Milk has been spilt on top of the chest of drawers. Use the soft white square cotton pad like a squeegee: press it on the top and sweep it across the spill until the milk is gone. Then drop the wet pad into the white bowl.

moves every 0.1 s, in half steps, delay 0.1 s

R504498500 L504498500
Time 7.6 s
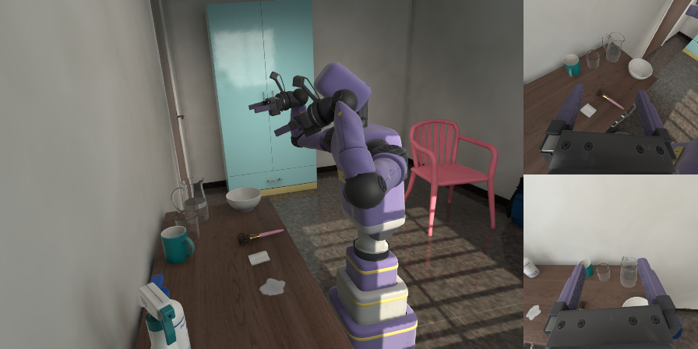C519 R491543549405513473472496596068e539583593 L514550474426540554558499581068e552571410

R504502486502500496500
R502510466504498488493
R501520446506498480500 L502500498
R501528426508498472489
R503536414512498468500e417460433
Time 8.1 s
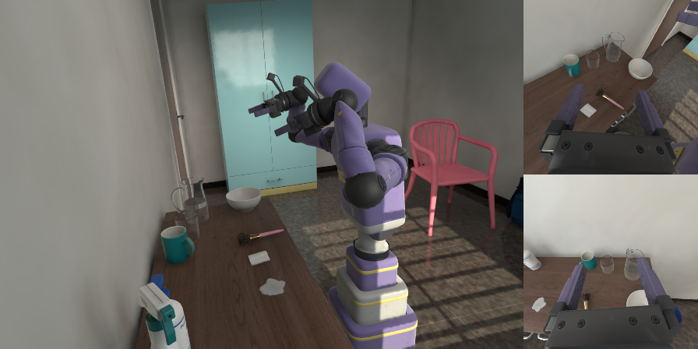C519 R490546540407525473471496596061e536577592 L514550474426540554558499581068e552571410

R505544410514498468495e439456439 Le500500500
R507552414512498468500e457458447
R507560418510496468496e467466452
R505564418508496468500e473466450
R505568420508496468496e475470448
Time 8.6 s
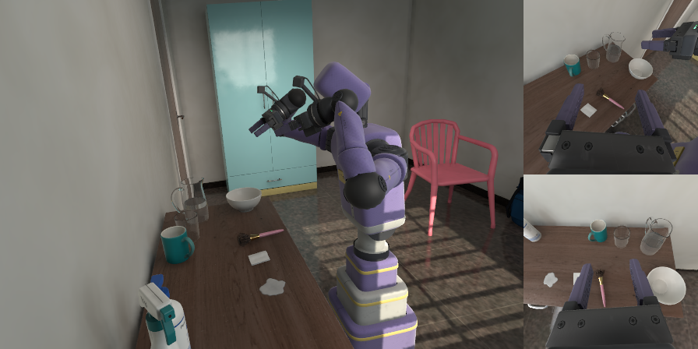C519 R491563514421557476468495595048e519563573 L514550473426540554558499581068e552571410

R505572424508496468500e475480442
R505574426508498468496e475488440
R505574426508498470500e473502434
R505576428508496470497e473518432
R507578430506496470500
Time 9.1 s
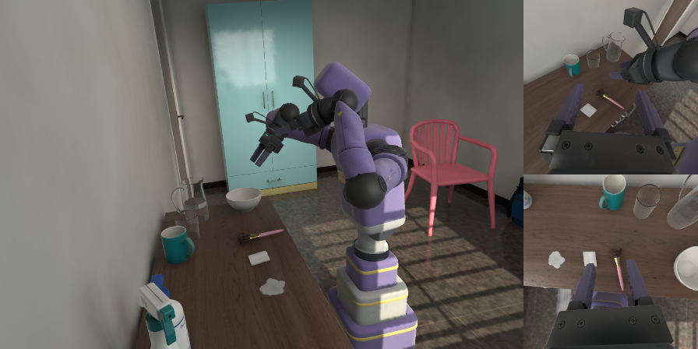C519 R491581495439577481466496594037e514560559 L514550473426540554558499581068e552571410

R507580432506496472496
R507580434506496474500
R507580434506496474500
R505568446504498476500
R505552462502498482500
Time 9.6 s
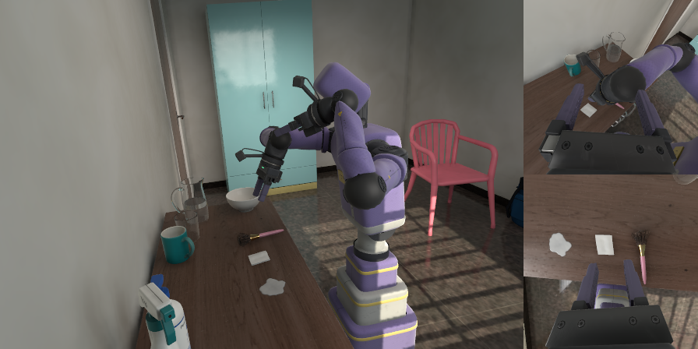C519 R492603477461591487463497593033e509568540 L514550473426540554558499581068e552571410

R504530480498498490500
R504510492
R502502500
R502500502
R502498502500500500500
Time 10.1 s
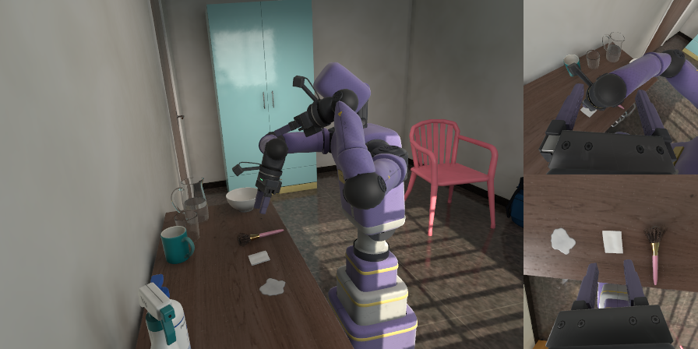C519 R492608473467593486462500592033e509572534 L514550473426540554558499581068e552571410

R502498502
hold
R502504504
R502512502e498516498 L502496504e492506504
R502520502e496530496 Le484508508
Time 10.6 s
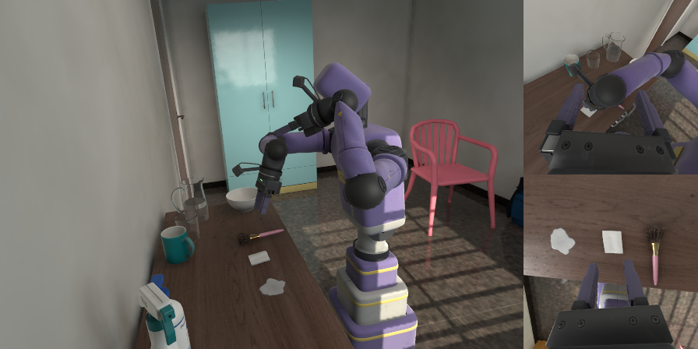C519 R492609473467593487462500592033e509572534 L514550473426540554558499581068e552571410

R500526502e496534496 L502496502e484510508
R502530502e496536498 Le486510508
R504534502e494540498 Le486512510
R502536504e494544498 Le484514512
R502536504e494546498 L502498504e484514514
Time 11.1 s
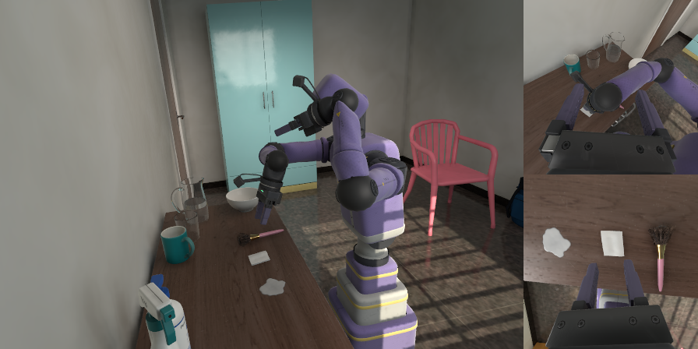C519 R492618472467593487462500592033e508581534 L514550473426540554558499581068e548573413

R502534502e494544498 Le486514512
R502532502e494538496 Le488514510
R504526502e496534498 L502500502e490512510
R504520502e496528498 Le492512506
R502514502e498520496 L502500504
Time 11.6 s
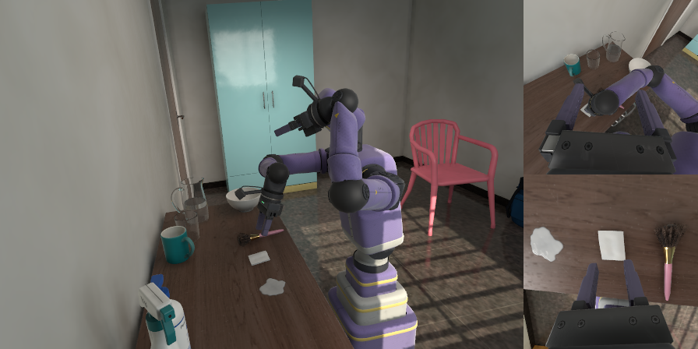C519 R492627472467593487462500592033e506592534 L514550473426540554558499581068e545575416

hold
hold
R498518502
R494538502500502500500
R490554500
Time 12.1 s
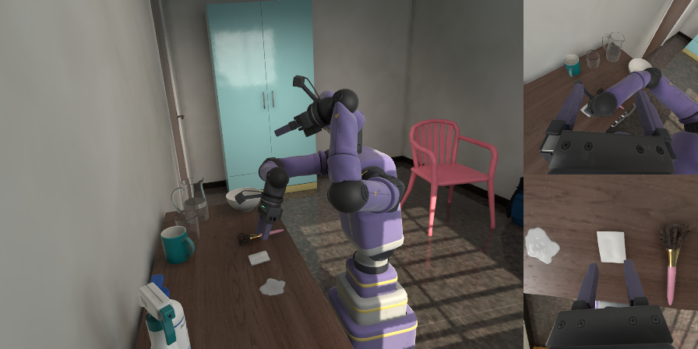C519 R491631472467593487462500593033e506595533 L514550473426540554558499581068e545576417

R488562500498502500500
R492554500
R496538502
R500518502
R502504502500500500500
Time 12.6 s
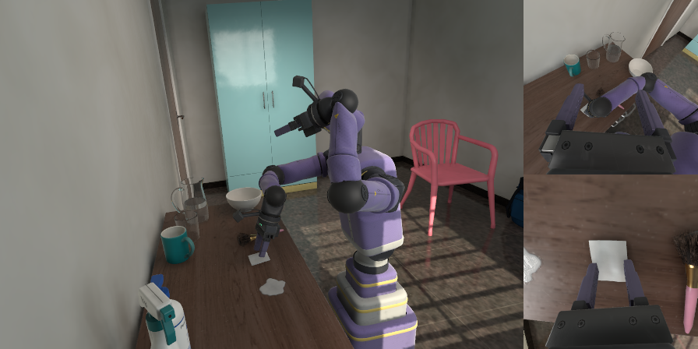C519 R489644472467593487463500593033e506603534 L514550473426540554558499581068e545576417

hold
hold
hold
hold
R502498504
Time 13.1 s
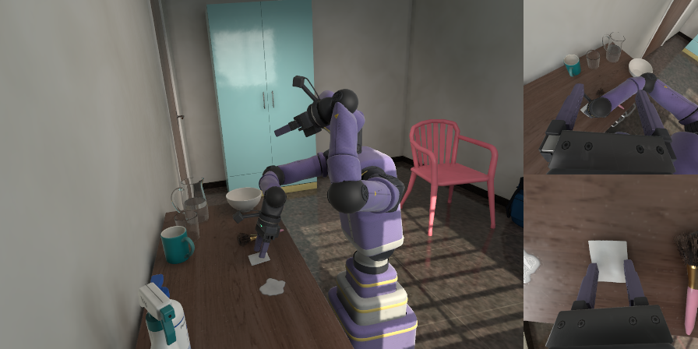C519 R489645472467593487463500593033e506603534 L514550473426540554558499581068e545576417

R504496504
hold
hold
hold
R502502502
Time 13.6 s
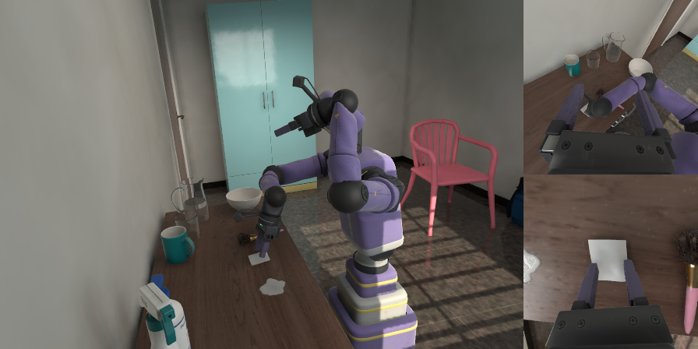C519 R489644472467593487463500593033e506603534 L514550473426540554558499581068e545576417

R502506502
R502508504
R502508504
R502510502
R502510502
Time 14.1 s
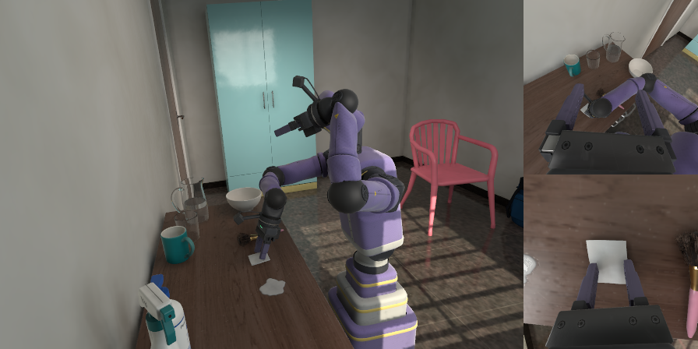C519 R489646472467593487463500593033e506604534 L514550473426540554558499581068e545576417

R502508502500500500497
R502498502
R502498502
hold
hold
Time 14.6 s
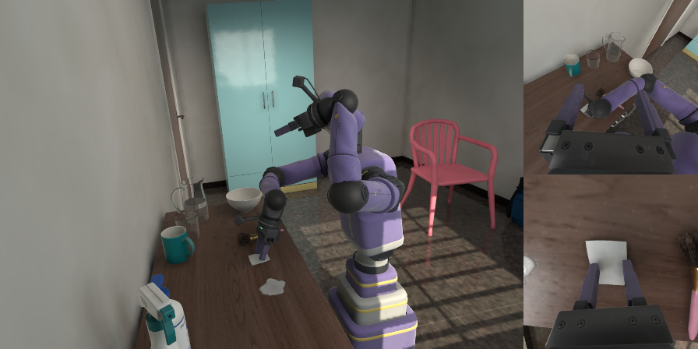C519 R489647472467593487463500593030e507605534 L514550473426540554558499581068e545576417

hold
hold
R502502502500500500503
R502504502500500500490
R502502502500500500490
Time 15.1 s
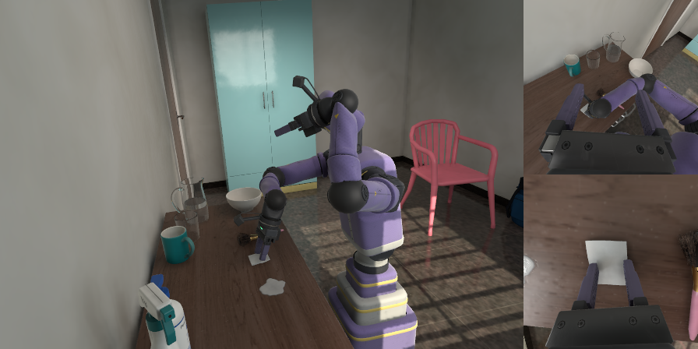C519 R489647472467593487463500593033e507605534 L514550473426540554558499581068e545576417

R502502502500500500490
R502502502500500500490
R502502504500500500490
R500502504500500500490
R500502502500500500490
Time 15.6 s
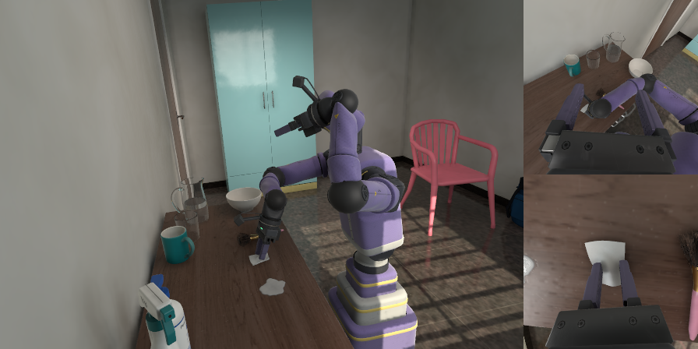C519 R489647472467593487463500593015e507605534 L514550473426540554558499581068e545576417

R502502502500500500493
R502502502500500500493
hold
hold
hold
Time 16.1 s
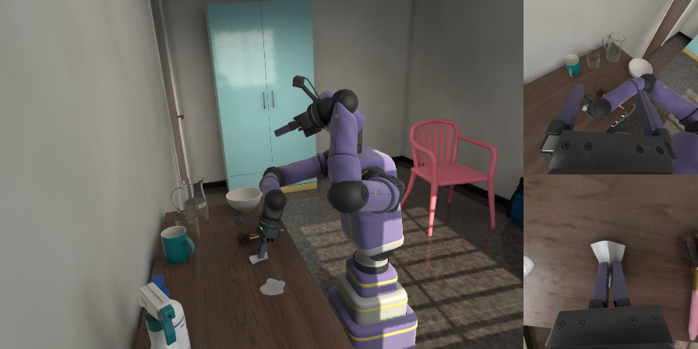C519 R489647472467593487463500593005e507605534 L514550473426540554558499581068e545576417

hold
hold
hold
hold
hold
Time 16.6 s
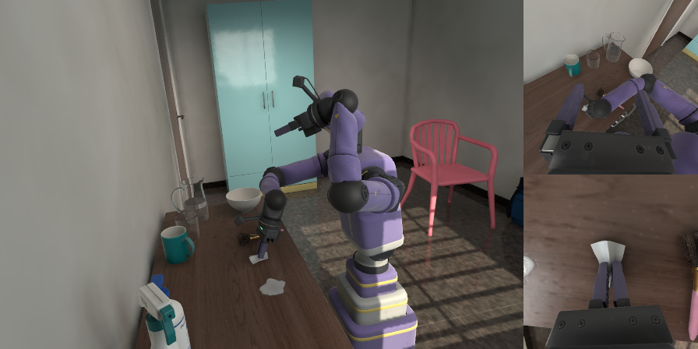C519 R489647472467593487463500593005e507605534 L514550473426540554558499581068e545576417

hold
hold
hold
hold
hold
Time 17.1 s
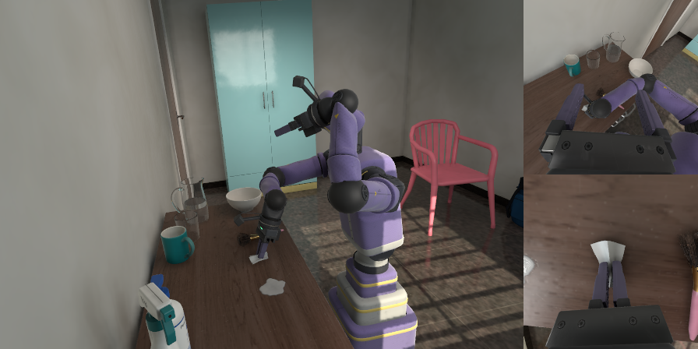C519 R489647472467593487463500593005e507605534 L514550473426540554558499581068e545576417

hold
hold
hold
hold
hold
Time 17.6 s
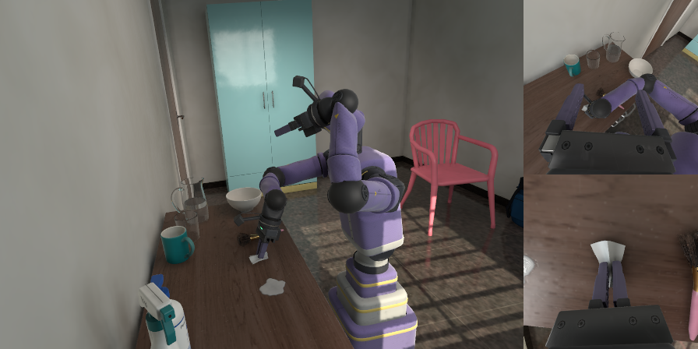C519 R489647472467593487463500593005e507605534 L514550473426540554558499581068e545576417

hold
hold
hold
hold
hold
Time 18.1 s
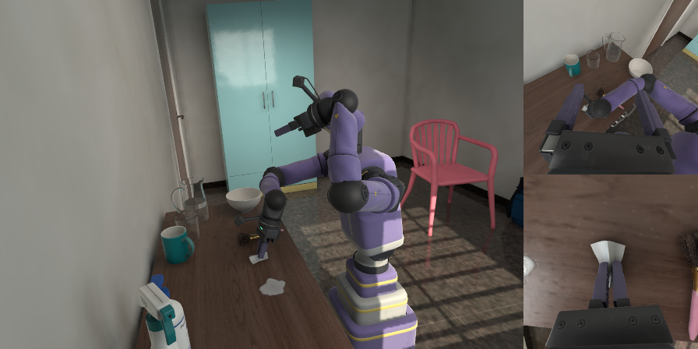C519 R489647472467593487463500593005e507605534 L514550473426540554558499581068e545576417

hold
hold
hold
hold
hold
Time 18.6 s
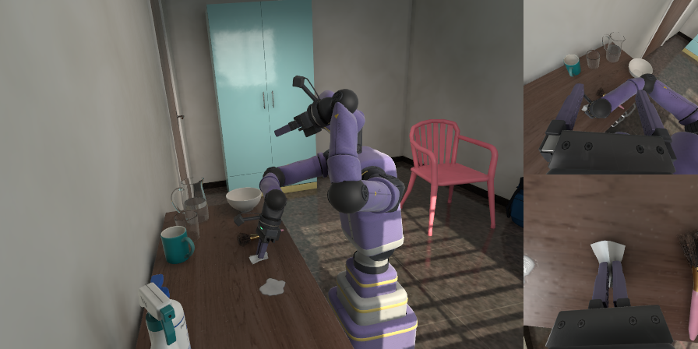C519 R489647472467593487463500593005e507605534 L514550473426540554558499581068e545576417

hold
hold
hold
hold
hold
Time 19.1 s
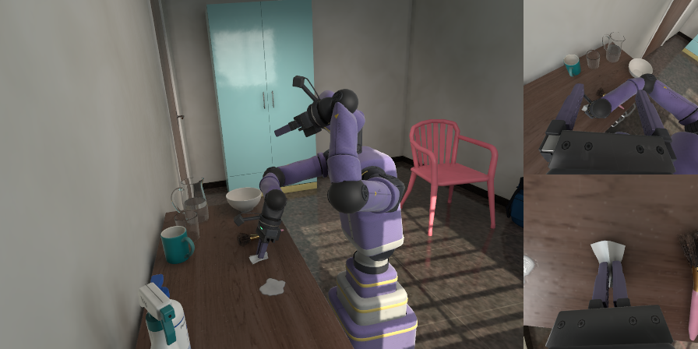C519 R489647472467593487463500593005e507605534 L514550473426540554558499581068e545576417

hold
hold
hold
hold
hold
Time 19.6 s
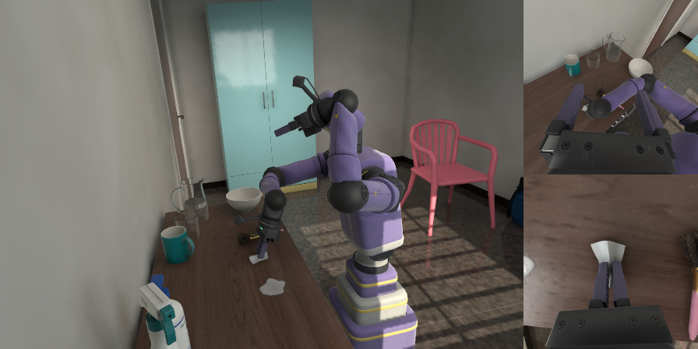C519 R489647472467593487463500593005e507605534 L514550473426540554558499581068e545576417

hold
hold
hold
hold
R502494504
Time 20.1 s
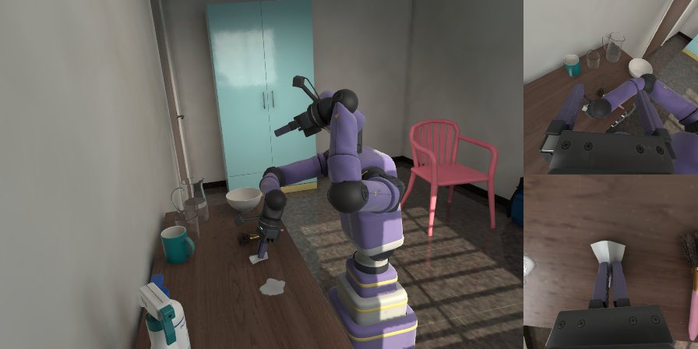C519 R489647472467593487463500593005e507605534 L514550473426540554558499581068e545576417

R502482504
R502470502
R502464502
R502474502
hold
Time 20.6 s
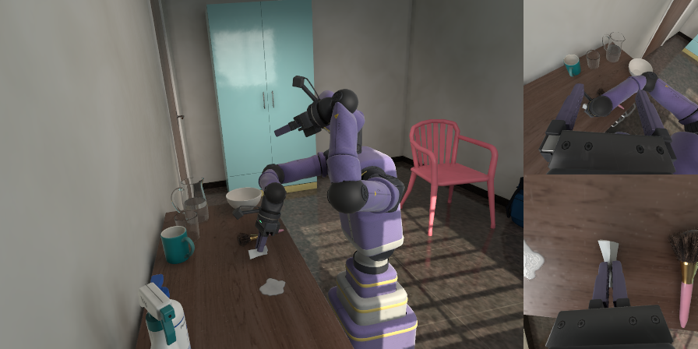C519 R489641472467593487463500593005e506602534 L514550473426540554558499581068e545576417

hold
hold
R500498494498492502500
R500498484496482502500
R498498476496474504500
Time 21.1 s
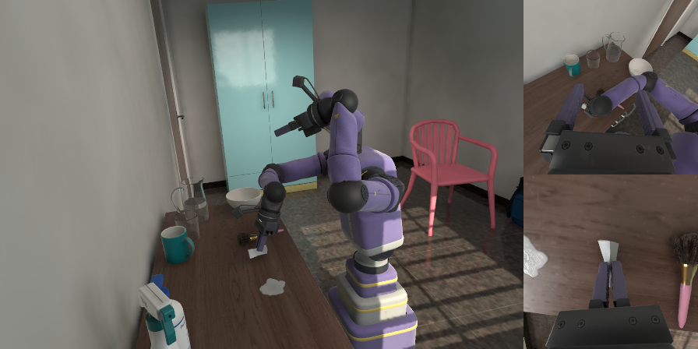C519 R489640471467593485459500591005e506601534 L514550473426540554558499581068e545576417

R498498470496470504500
R498498468494466504500
R498498468494466504500
R498496468494466506500
R498496466492466506500
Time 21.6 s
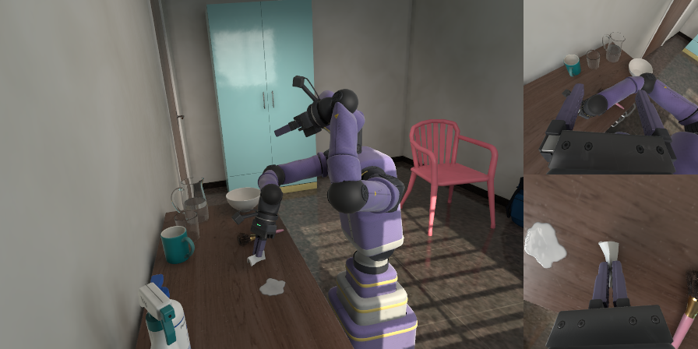C519 R487640462470591471434502575005e507602531 L514550473426540554558499581068e545576417

R500498466492466504500
R500498468494464504500
R498496468494464506500
R498496468494466506500
R500496470494466504500
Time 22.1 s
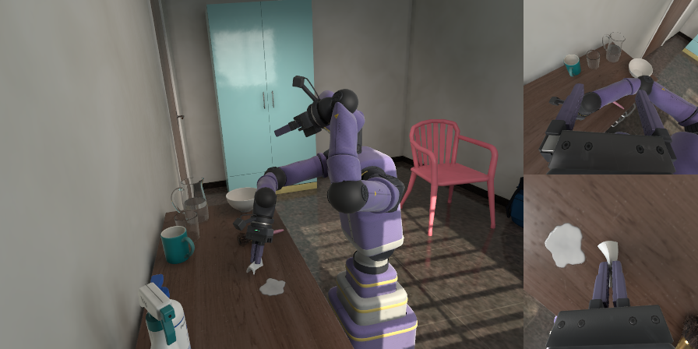C519 R486640452478588458413502549005e507603527 L514550473426540554558499581068e545576417

R502498472494466504500
R500506474494468504500
R500514476494472504500
R502526484496484502500
R502532496
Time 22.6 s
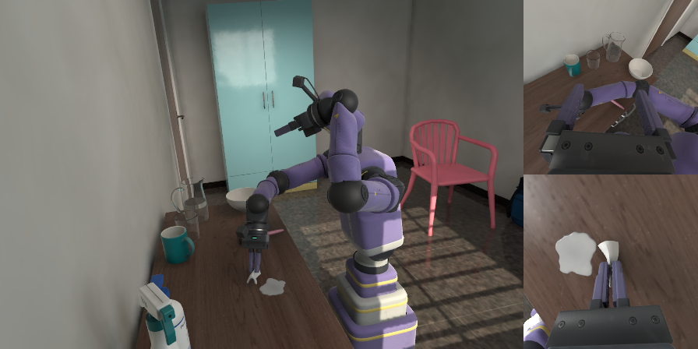C519 R485642444488585449403500523005e509605522 L514550473426540554558499581068e545576417

R502520502
R502506504
hold
hold
R504498504
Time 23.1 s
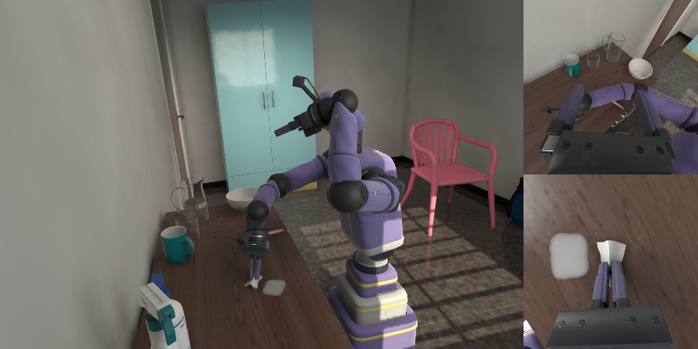C519 R485646443489585449402500522005e510607521 L514550473426540554558499581068e545576417

R512500502
R520500500
R528500498
R536500496
R538500493
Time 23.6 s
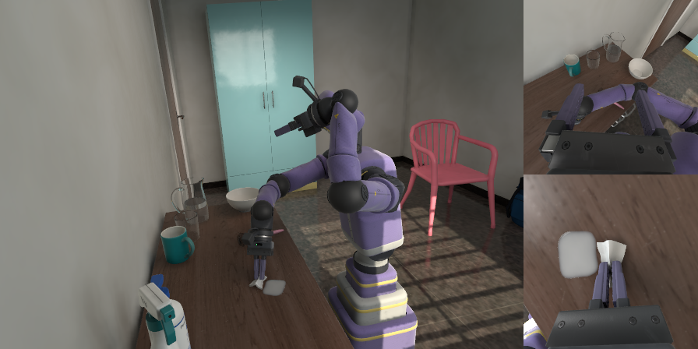C519 R490647443488585449403500522005e510607521 L514550473426540554558499581068e545576417

R538500493
R538500495500498500500
R538500495
R538502495
R538500495
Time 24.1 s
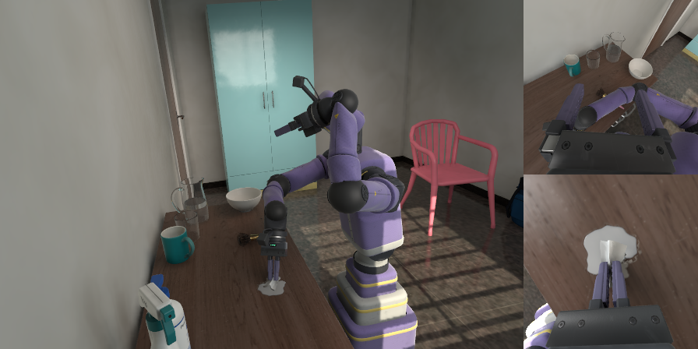C519 R499647441488585448402500522005e510608521 L514550473426540554558499581068e545576417

R538500495
R538502493
R536500494
R536500492
R530500484
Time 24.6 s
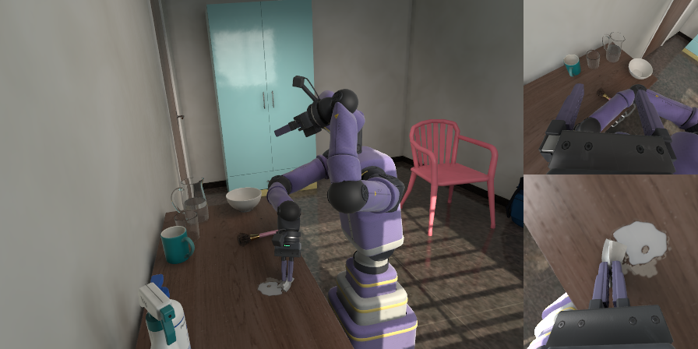C519 R509647438488585449402500522005e511608519 L514550473426540554558499581068e545576417

R520500476
R504500472
R492500472
R480500482
R470500494
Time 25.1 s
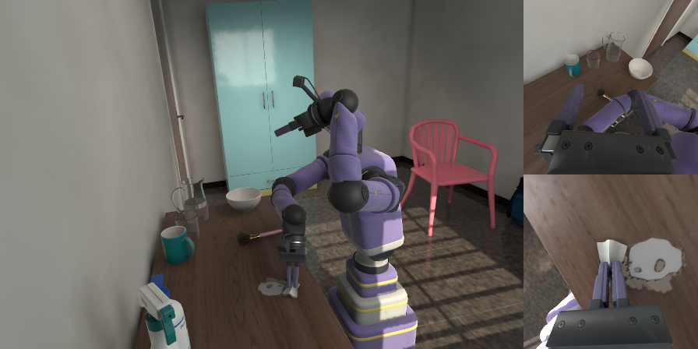C519 R510647431489585449402500521005e514608512 L514550473426540554558499581068e545576417

R466500502
R464498508
R464500510
R464500510
R466500512
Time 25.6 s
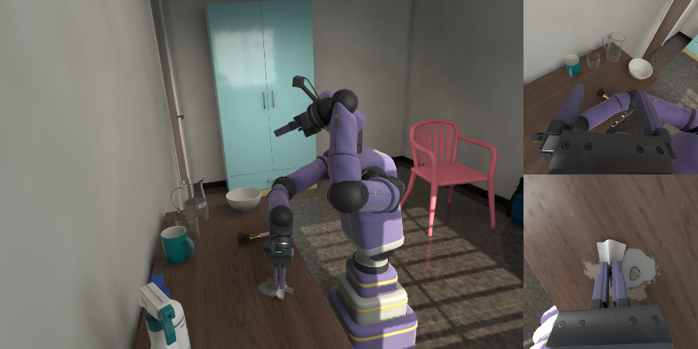C519 R501647432489585448402500521005e514607512 L514550473426540554558499581068e544576417

R466500512
R464500510
R466500510
R466500510
R466500510
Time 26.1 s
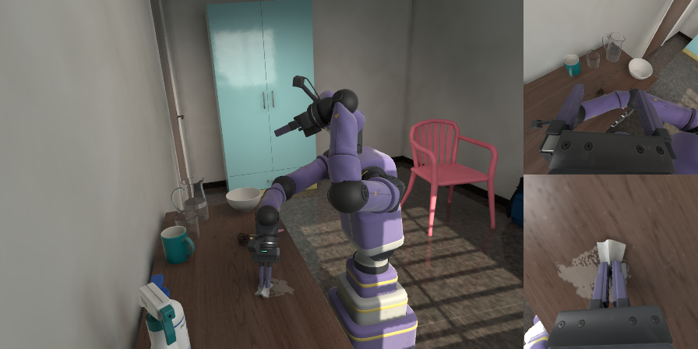C519 R492647434489585448402500521005e514607512 L514550473426540554558499581068e544576417

R466500512
R468500512
R480500508
hold
hold
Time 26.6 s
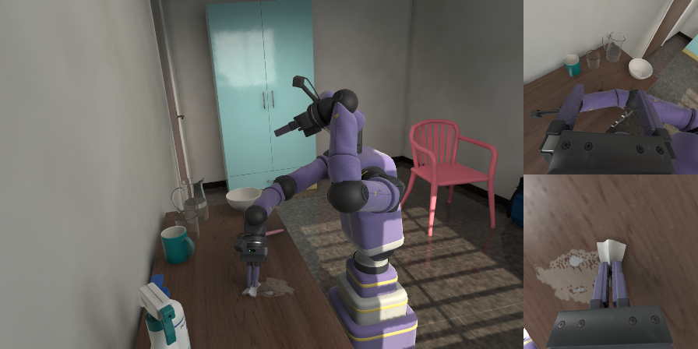C519 R484647436489585448402501521005e514606511 L514550473426540554558499581068e544576417

hold
R504500502
R508500498
R514500492
R518500488
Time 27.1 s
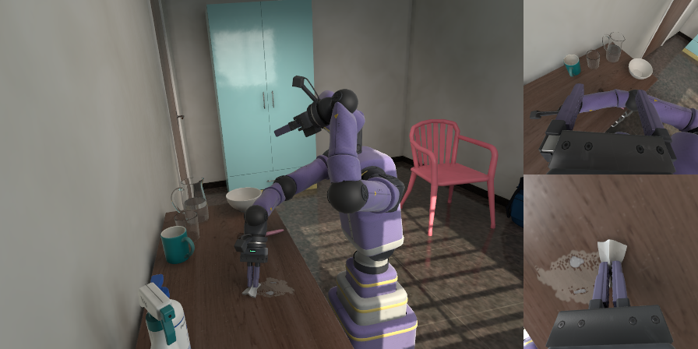C519 R485647435489585448402500522005e515606510 L514550473426540554558499581068e544576417

R524500486
R528500488
R528500492
R528500496
R530500498
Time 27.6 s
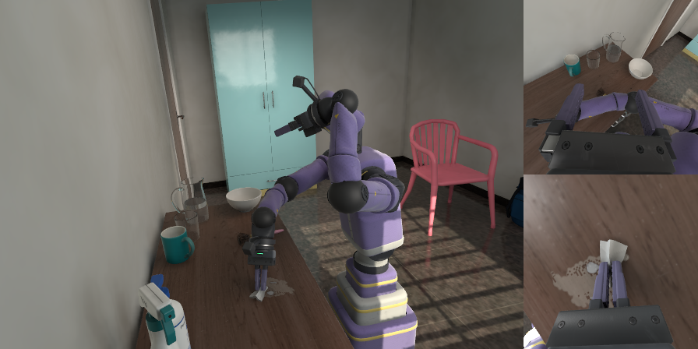C519 R490647431488585449402500522005e516606508 L514550473426540554558499581068e545576417

R530500498
R530500498
R530500498
R530500500
R528502506
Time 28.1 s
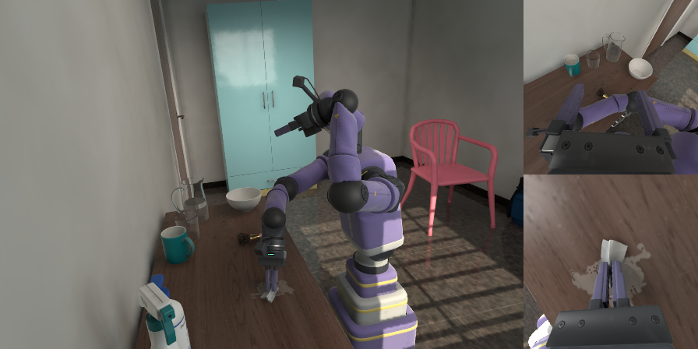C519 R497647430488585448402500522005e516606509 L514550473426540554558499581068e544576417

R526502512
R522500520
R518500526
R514502528
R510502528
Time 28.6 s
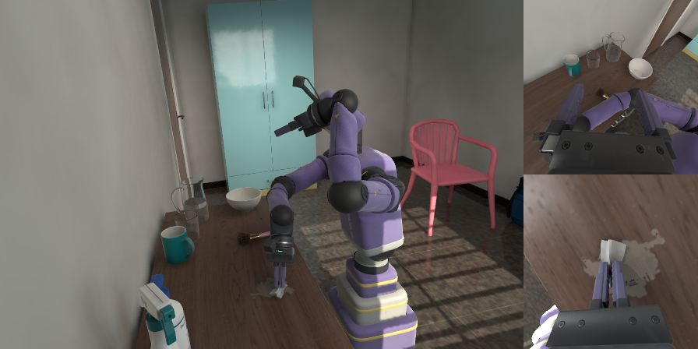C519 R503647433488585448402500522005e513607513 L514550473426540554558499581068e544576417

R508502528
R500502528
R490502524
R484502518
R478500512
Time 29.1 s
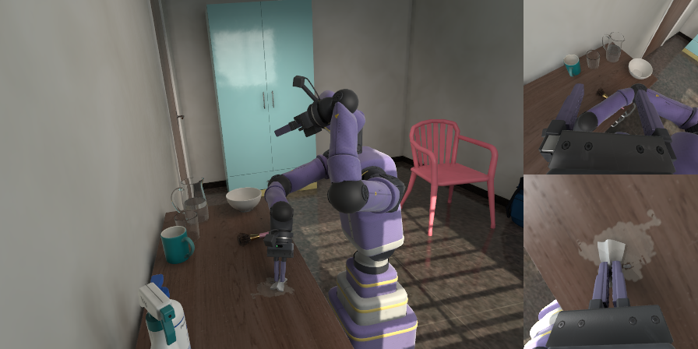C519 R502647439489585448402500521005e511608520 L514550473426540554558499581068e544576417

R474502510
R474502510
R474500510
R472500508
R474500508
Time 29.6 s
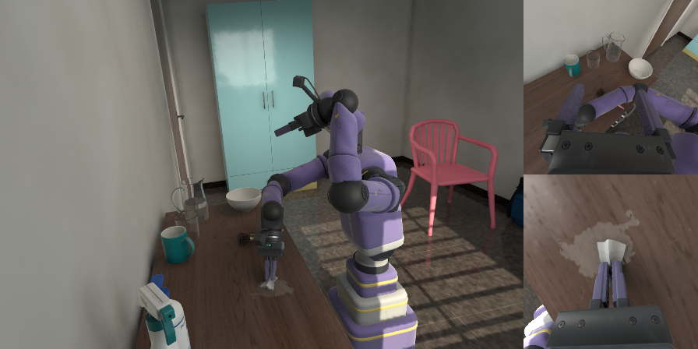C519 R495647441489585448402500521005e510608521 L514550473426540554558499581068e544576417

R476500508
R480500506
hold
hold
hold
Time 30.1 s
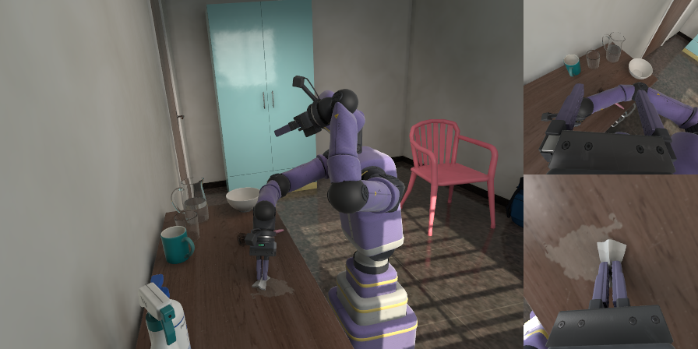C519 R491647442489585448402500521005e510607521 L514550473426540554558499581068e544576417

R500476504
R500452508500502502500
R500438524500506500500
R499436542500512498500
R495442560502522496500
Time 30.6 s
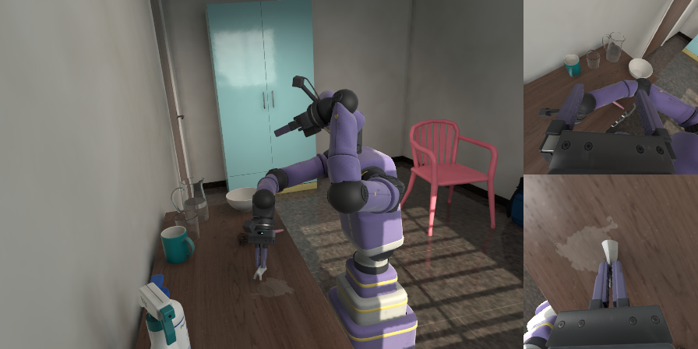C519 R490637445487585449403500525005e509603523 L514550473426540554558499581068e544576417

R493450574504530496500
R491454580504532496500
R489456584502532494500
R489458588502532494500
R491462588504532494500
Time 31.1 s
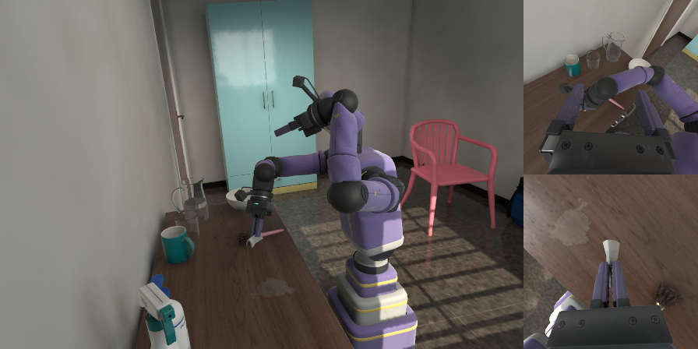C519 R487622468476587456415503553005e506595543 L514550473426540554558499581068e545576417

R491470586504534494500
R491478588504534496500
R489486588504532496500
R491494586504532494500
R491498586504534494500
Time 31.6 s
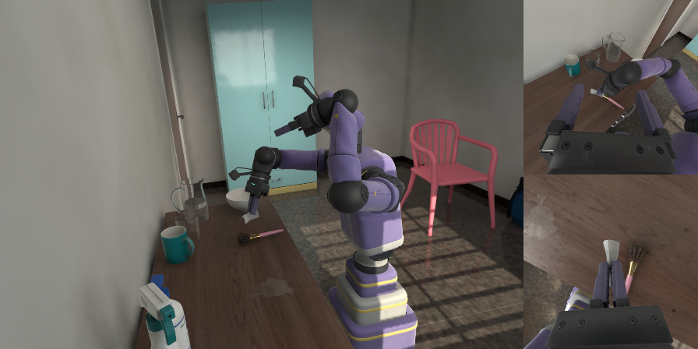C519 R484617489469589466433505574005e508592556 L514550473426540554558499581068e545576416

R491498588504534494500
R491500588504534494500
R491500588504532494500
R491500586504532496500
R491500588504534496500
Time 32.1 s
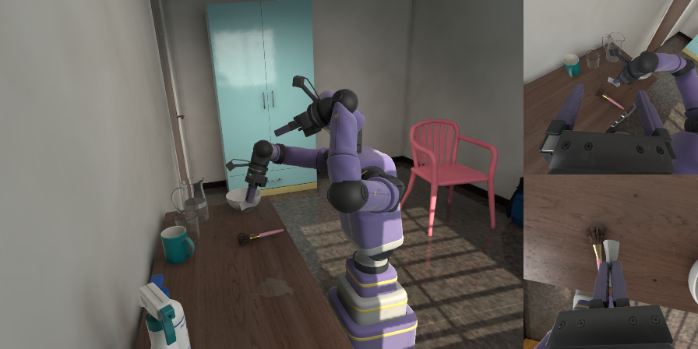C519 R481617513465591479459506591005e514592571 L514550473426540554558499581068e545576417

R493500588504534494500
R493500586504534494500
R493502586504534494500
R493504586504532496500
R493506586504532496500
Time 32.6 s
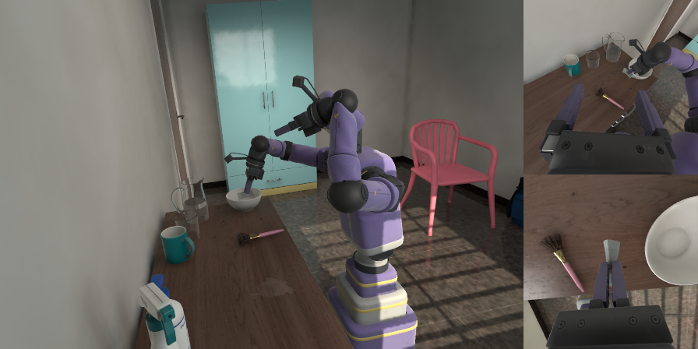C519 R479618539465593493492504600005e525593585 L514550474426540554558499581068e545576417

R493508588504534494500
R493510588504534494500
R493510584504532496500
R495510566504526498500
R499506544504518498500
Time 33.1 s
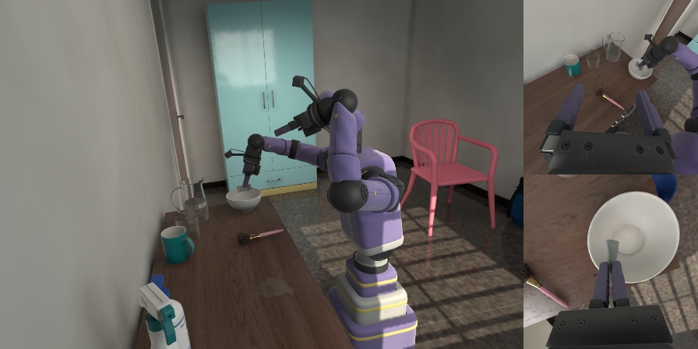C519 R476620559469595505519502598005e532594590 L514550474426540554558499581068e545576417

R500502522502510498500
hold
R502498500
hold
hold
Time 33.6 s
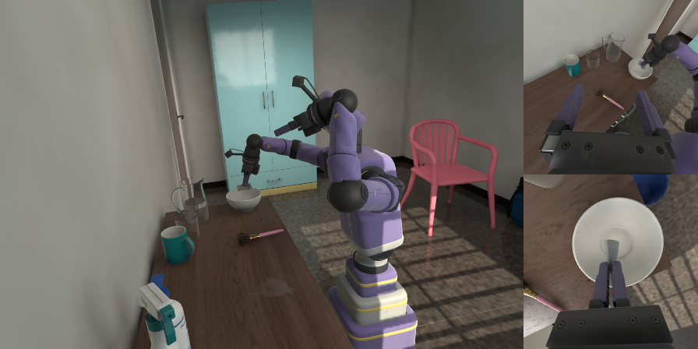C519 R476621564470595507525500597005e533594591 L514550474426540554558499581068e545576417

hold
R504498496
hold
hold
hold
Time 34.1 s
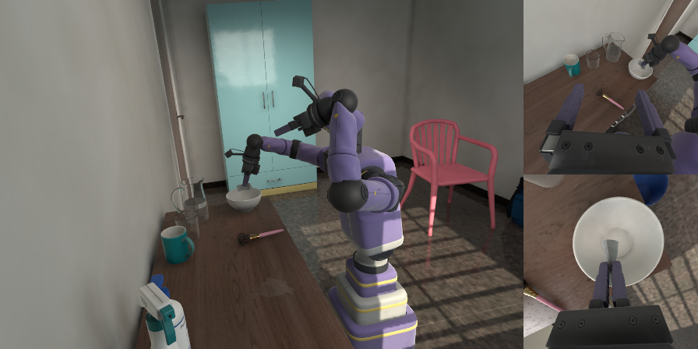C519 R476621563470595507525500597005e533594591 L514550474426540554558499581068e545576417

R502498498
R500510500
R496528504
R494540508
R494544510e502504502
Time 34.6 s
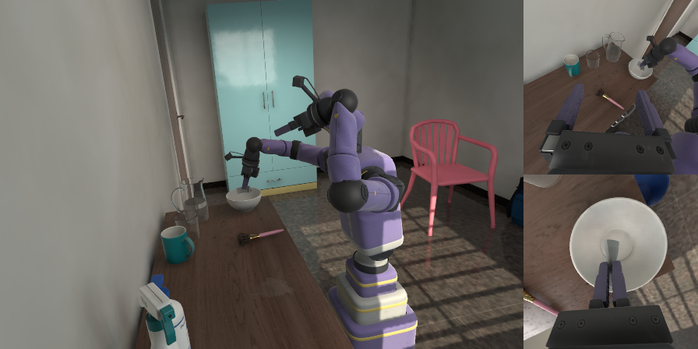C519 R475625564470595507525500597005e533595591 L514550474426540554558499581068e545576417

R494538510
R496526506
R500516502500500500540
R502504500500500502540
R502498500500500502540
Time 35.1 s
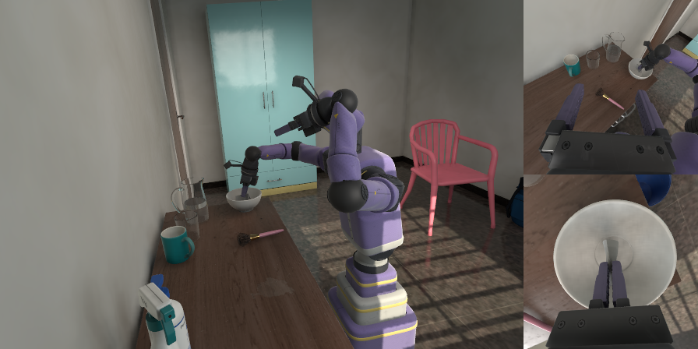C519 R473633566470595507525500597014e535596592 L514550474426540554558499581068e545576417

R502498500500500500531
hold
hold
R506490498
R508474496
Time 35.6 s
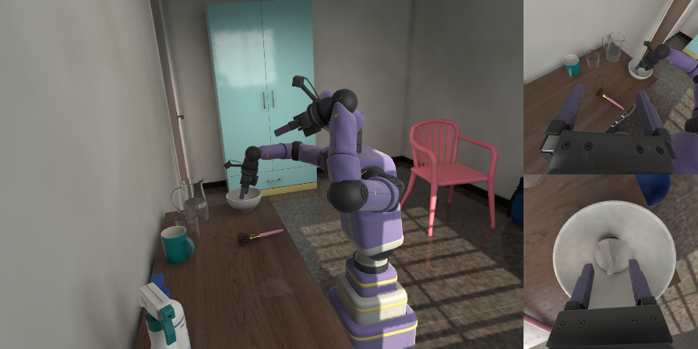C519 R473633566470595507525500597045e535596592 L514550474426540554558499581068e545576417

R512456496
R514442496
R516432496
R518430494
R516440494
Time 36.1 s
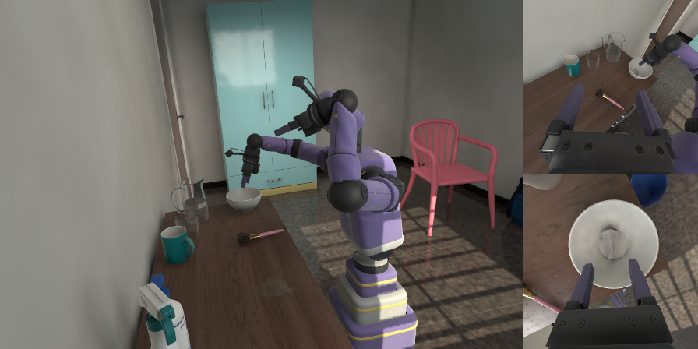C519 R476619565470595507525501597045e535594592 L514550474426540554558499581068e545576417

R512456496
R508472498
hold
hold
hold
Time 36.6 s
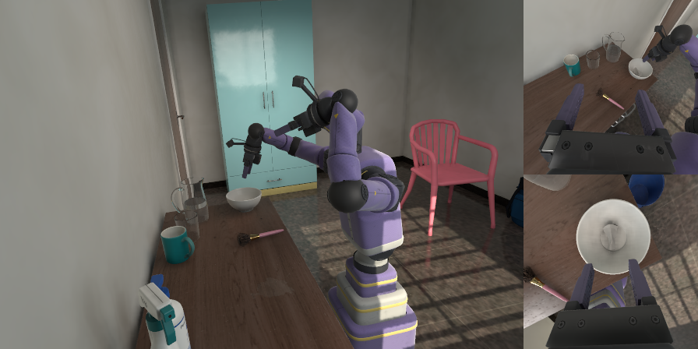C519 R478611565470595507525501597045e533591591 L514550474426540554558499581068e545576417

hold
hold
hold
hold
hold
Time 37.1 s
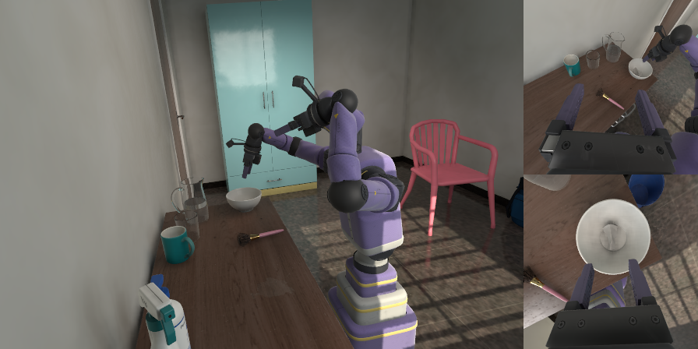C519 R478611565470595507525500597045e533591591 L514550474426540554558499581068e545576417

hold
hold
hold
hold
hold
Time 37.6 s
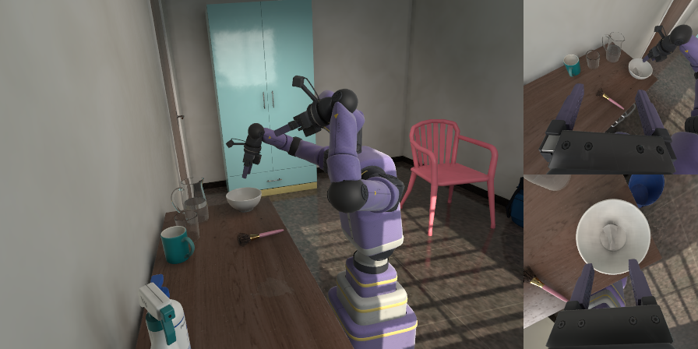C519 R478611565470595507525500597045e533591591 L514550474426540554558499581068e545576417

hold
hold
hold
hold
hold
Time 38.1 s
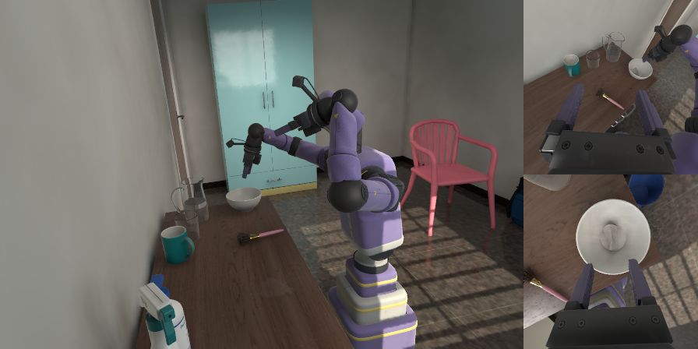C519 R478611565470595507525500597045e533591591 L514550474426540554558499581068e545576417

done
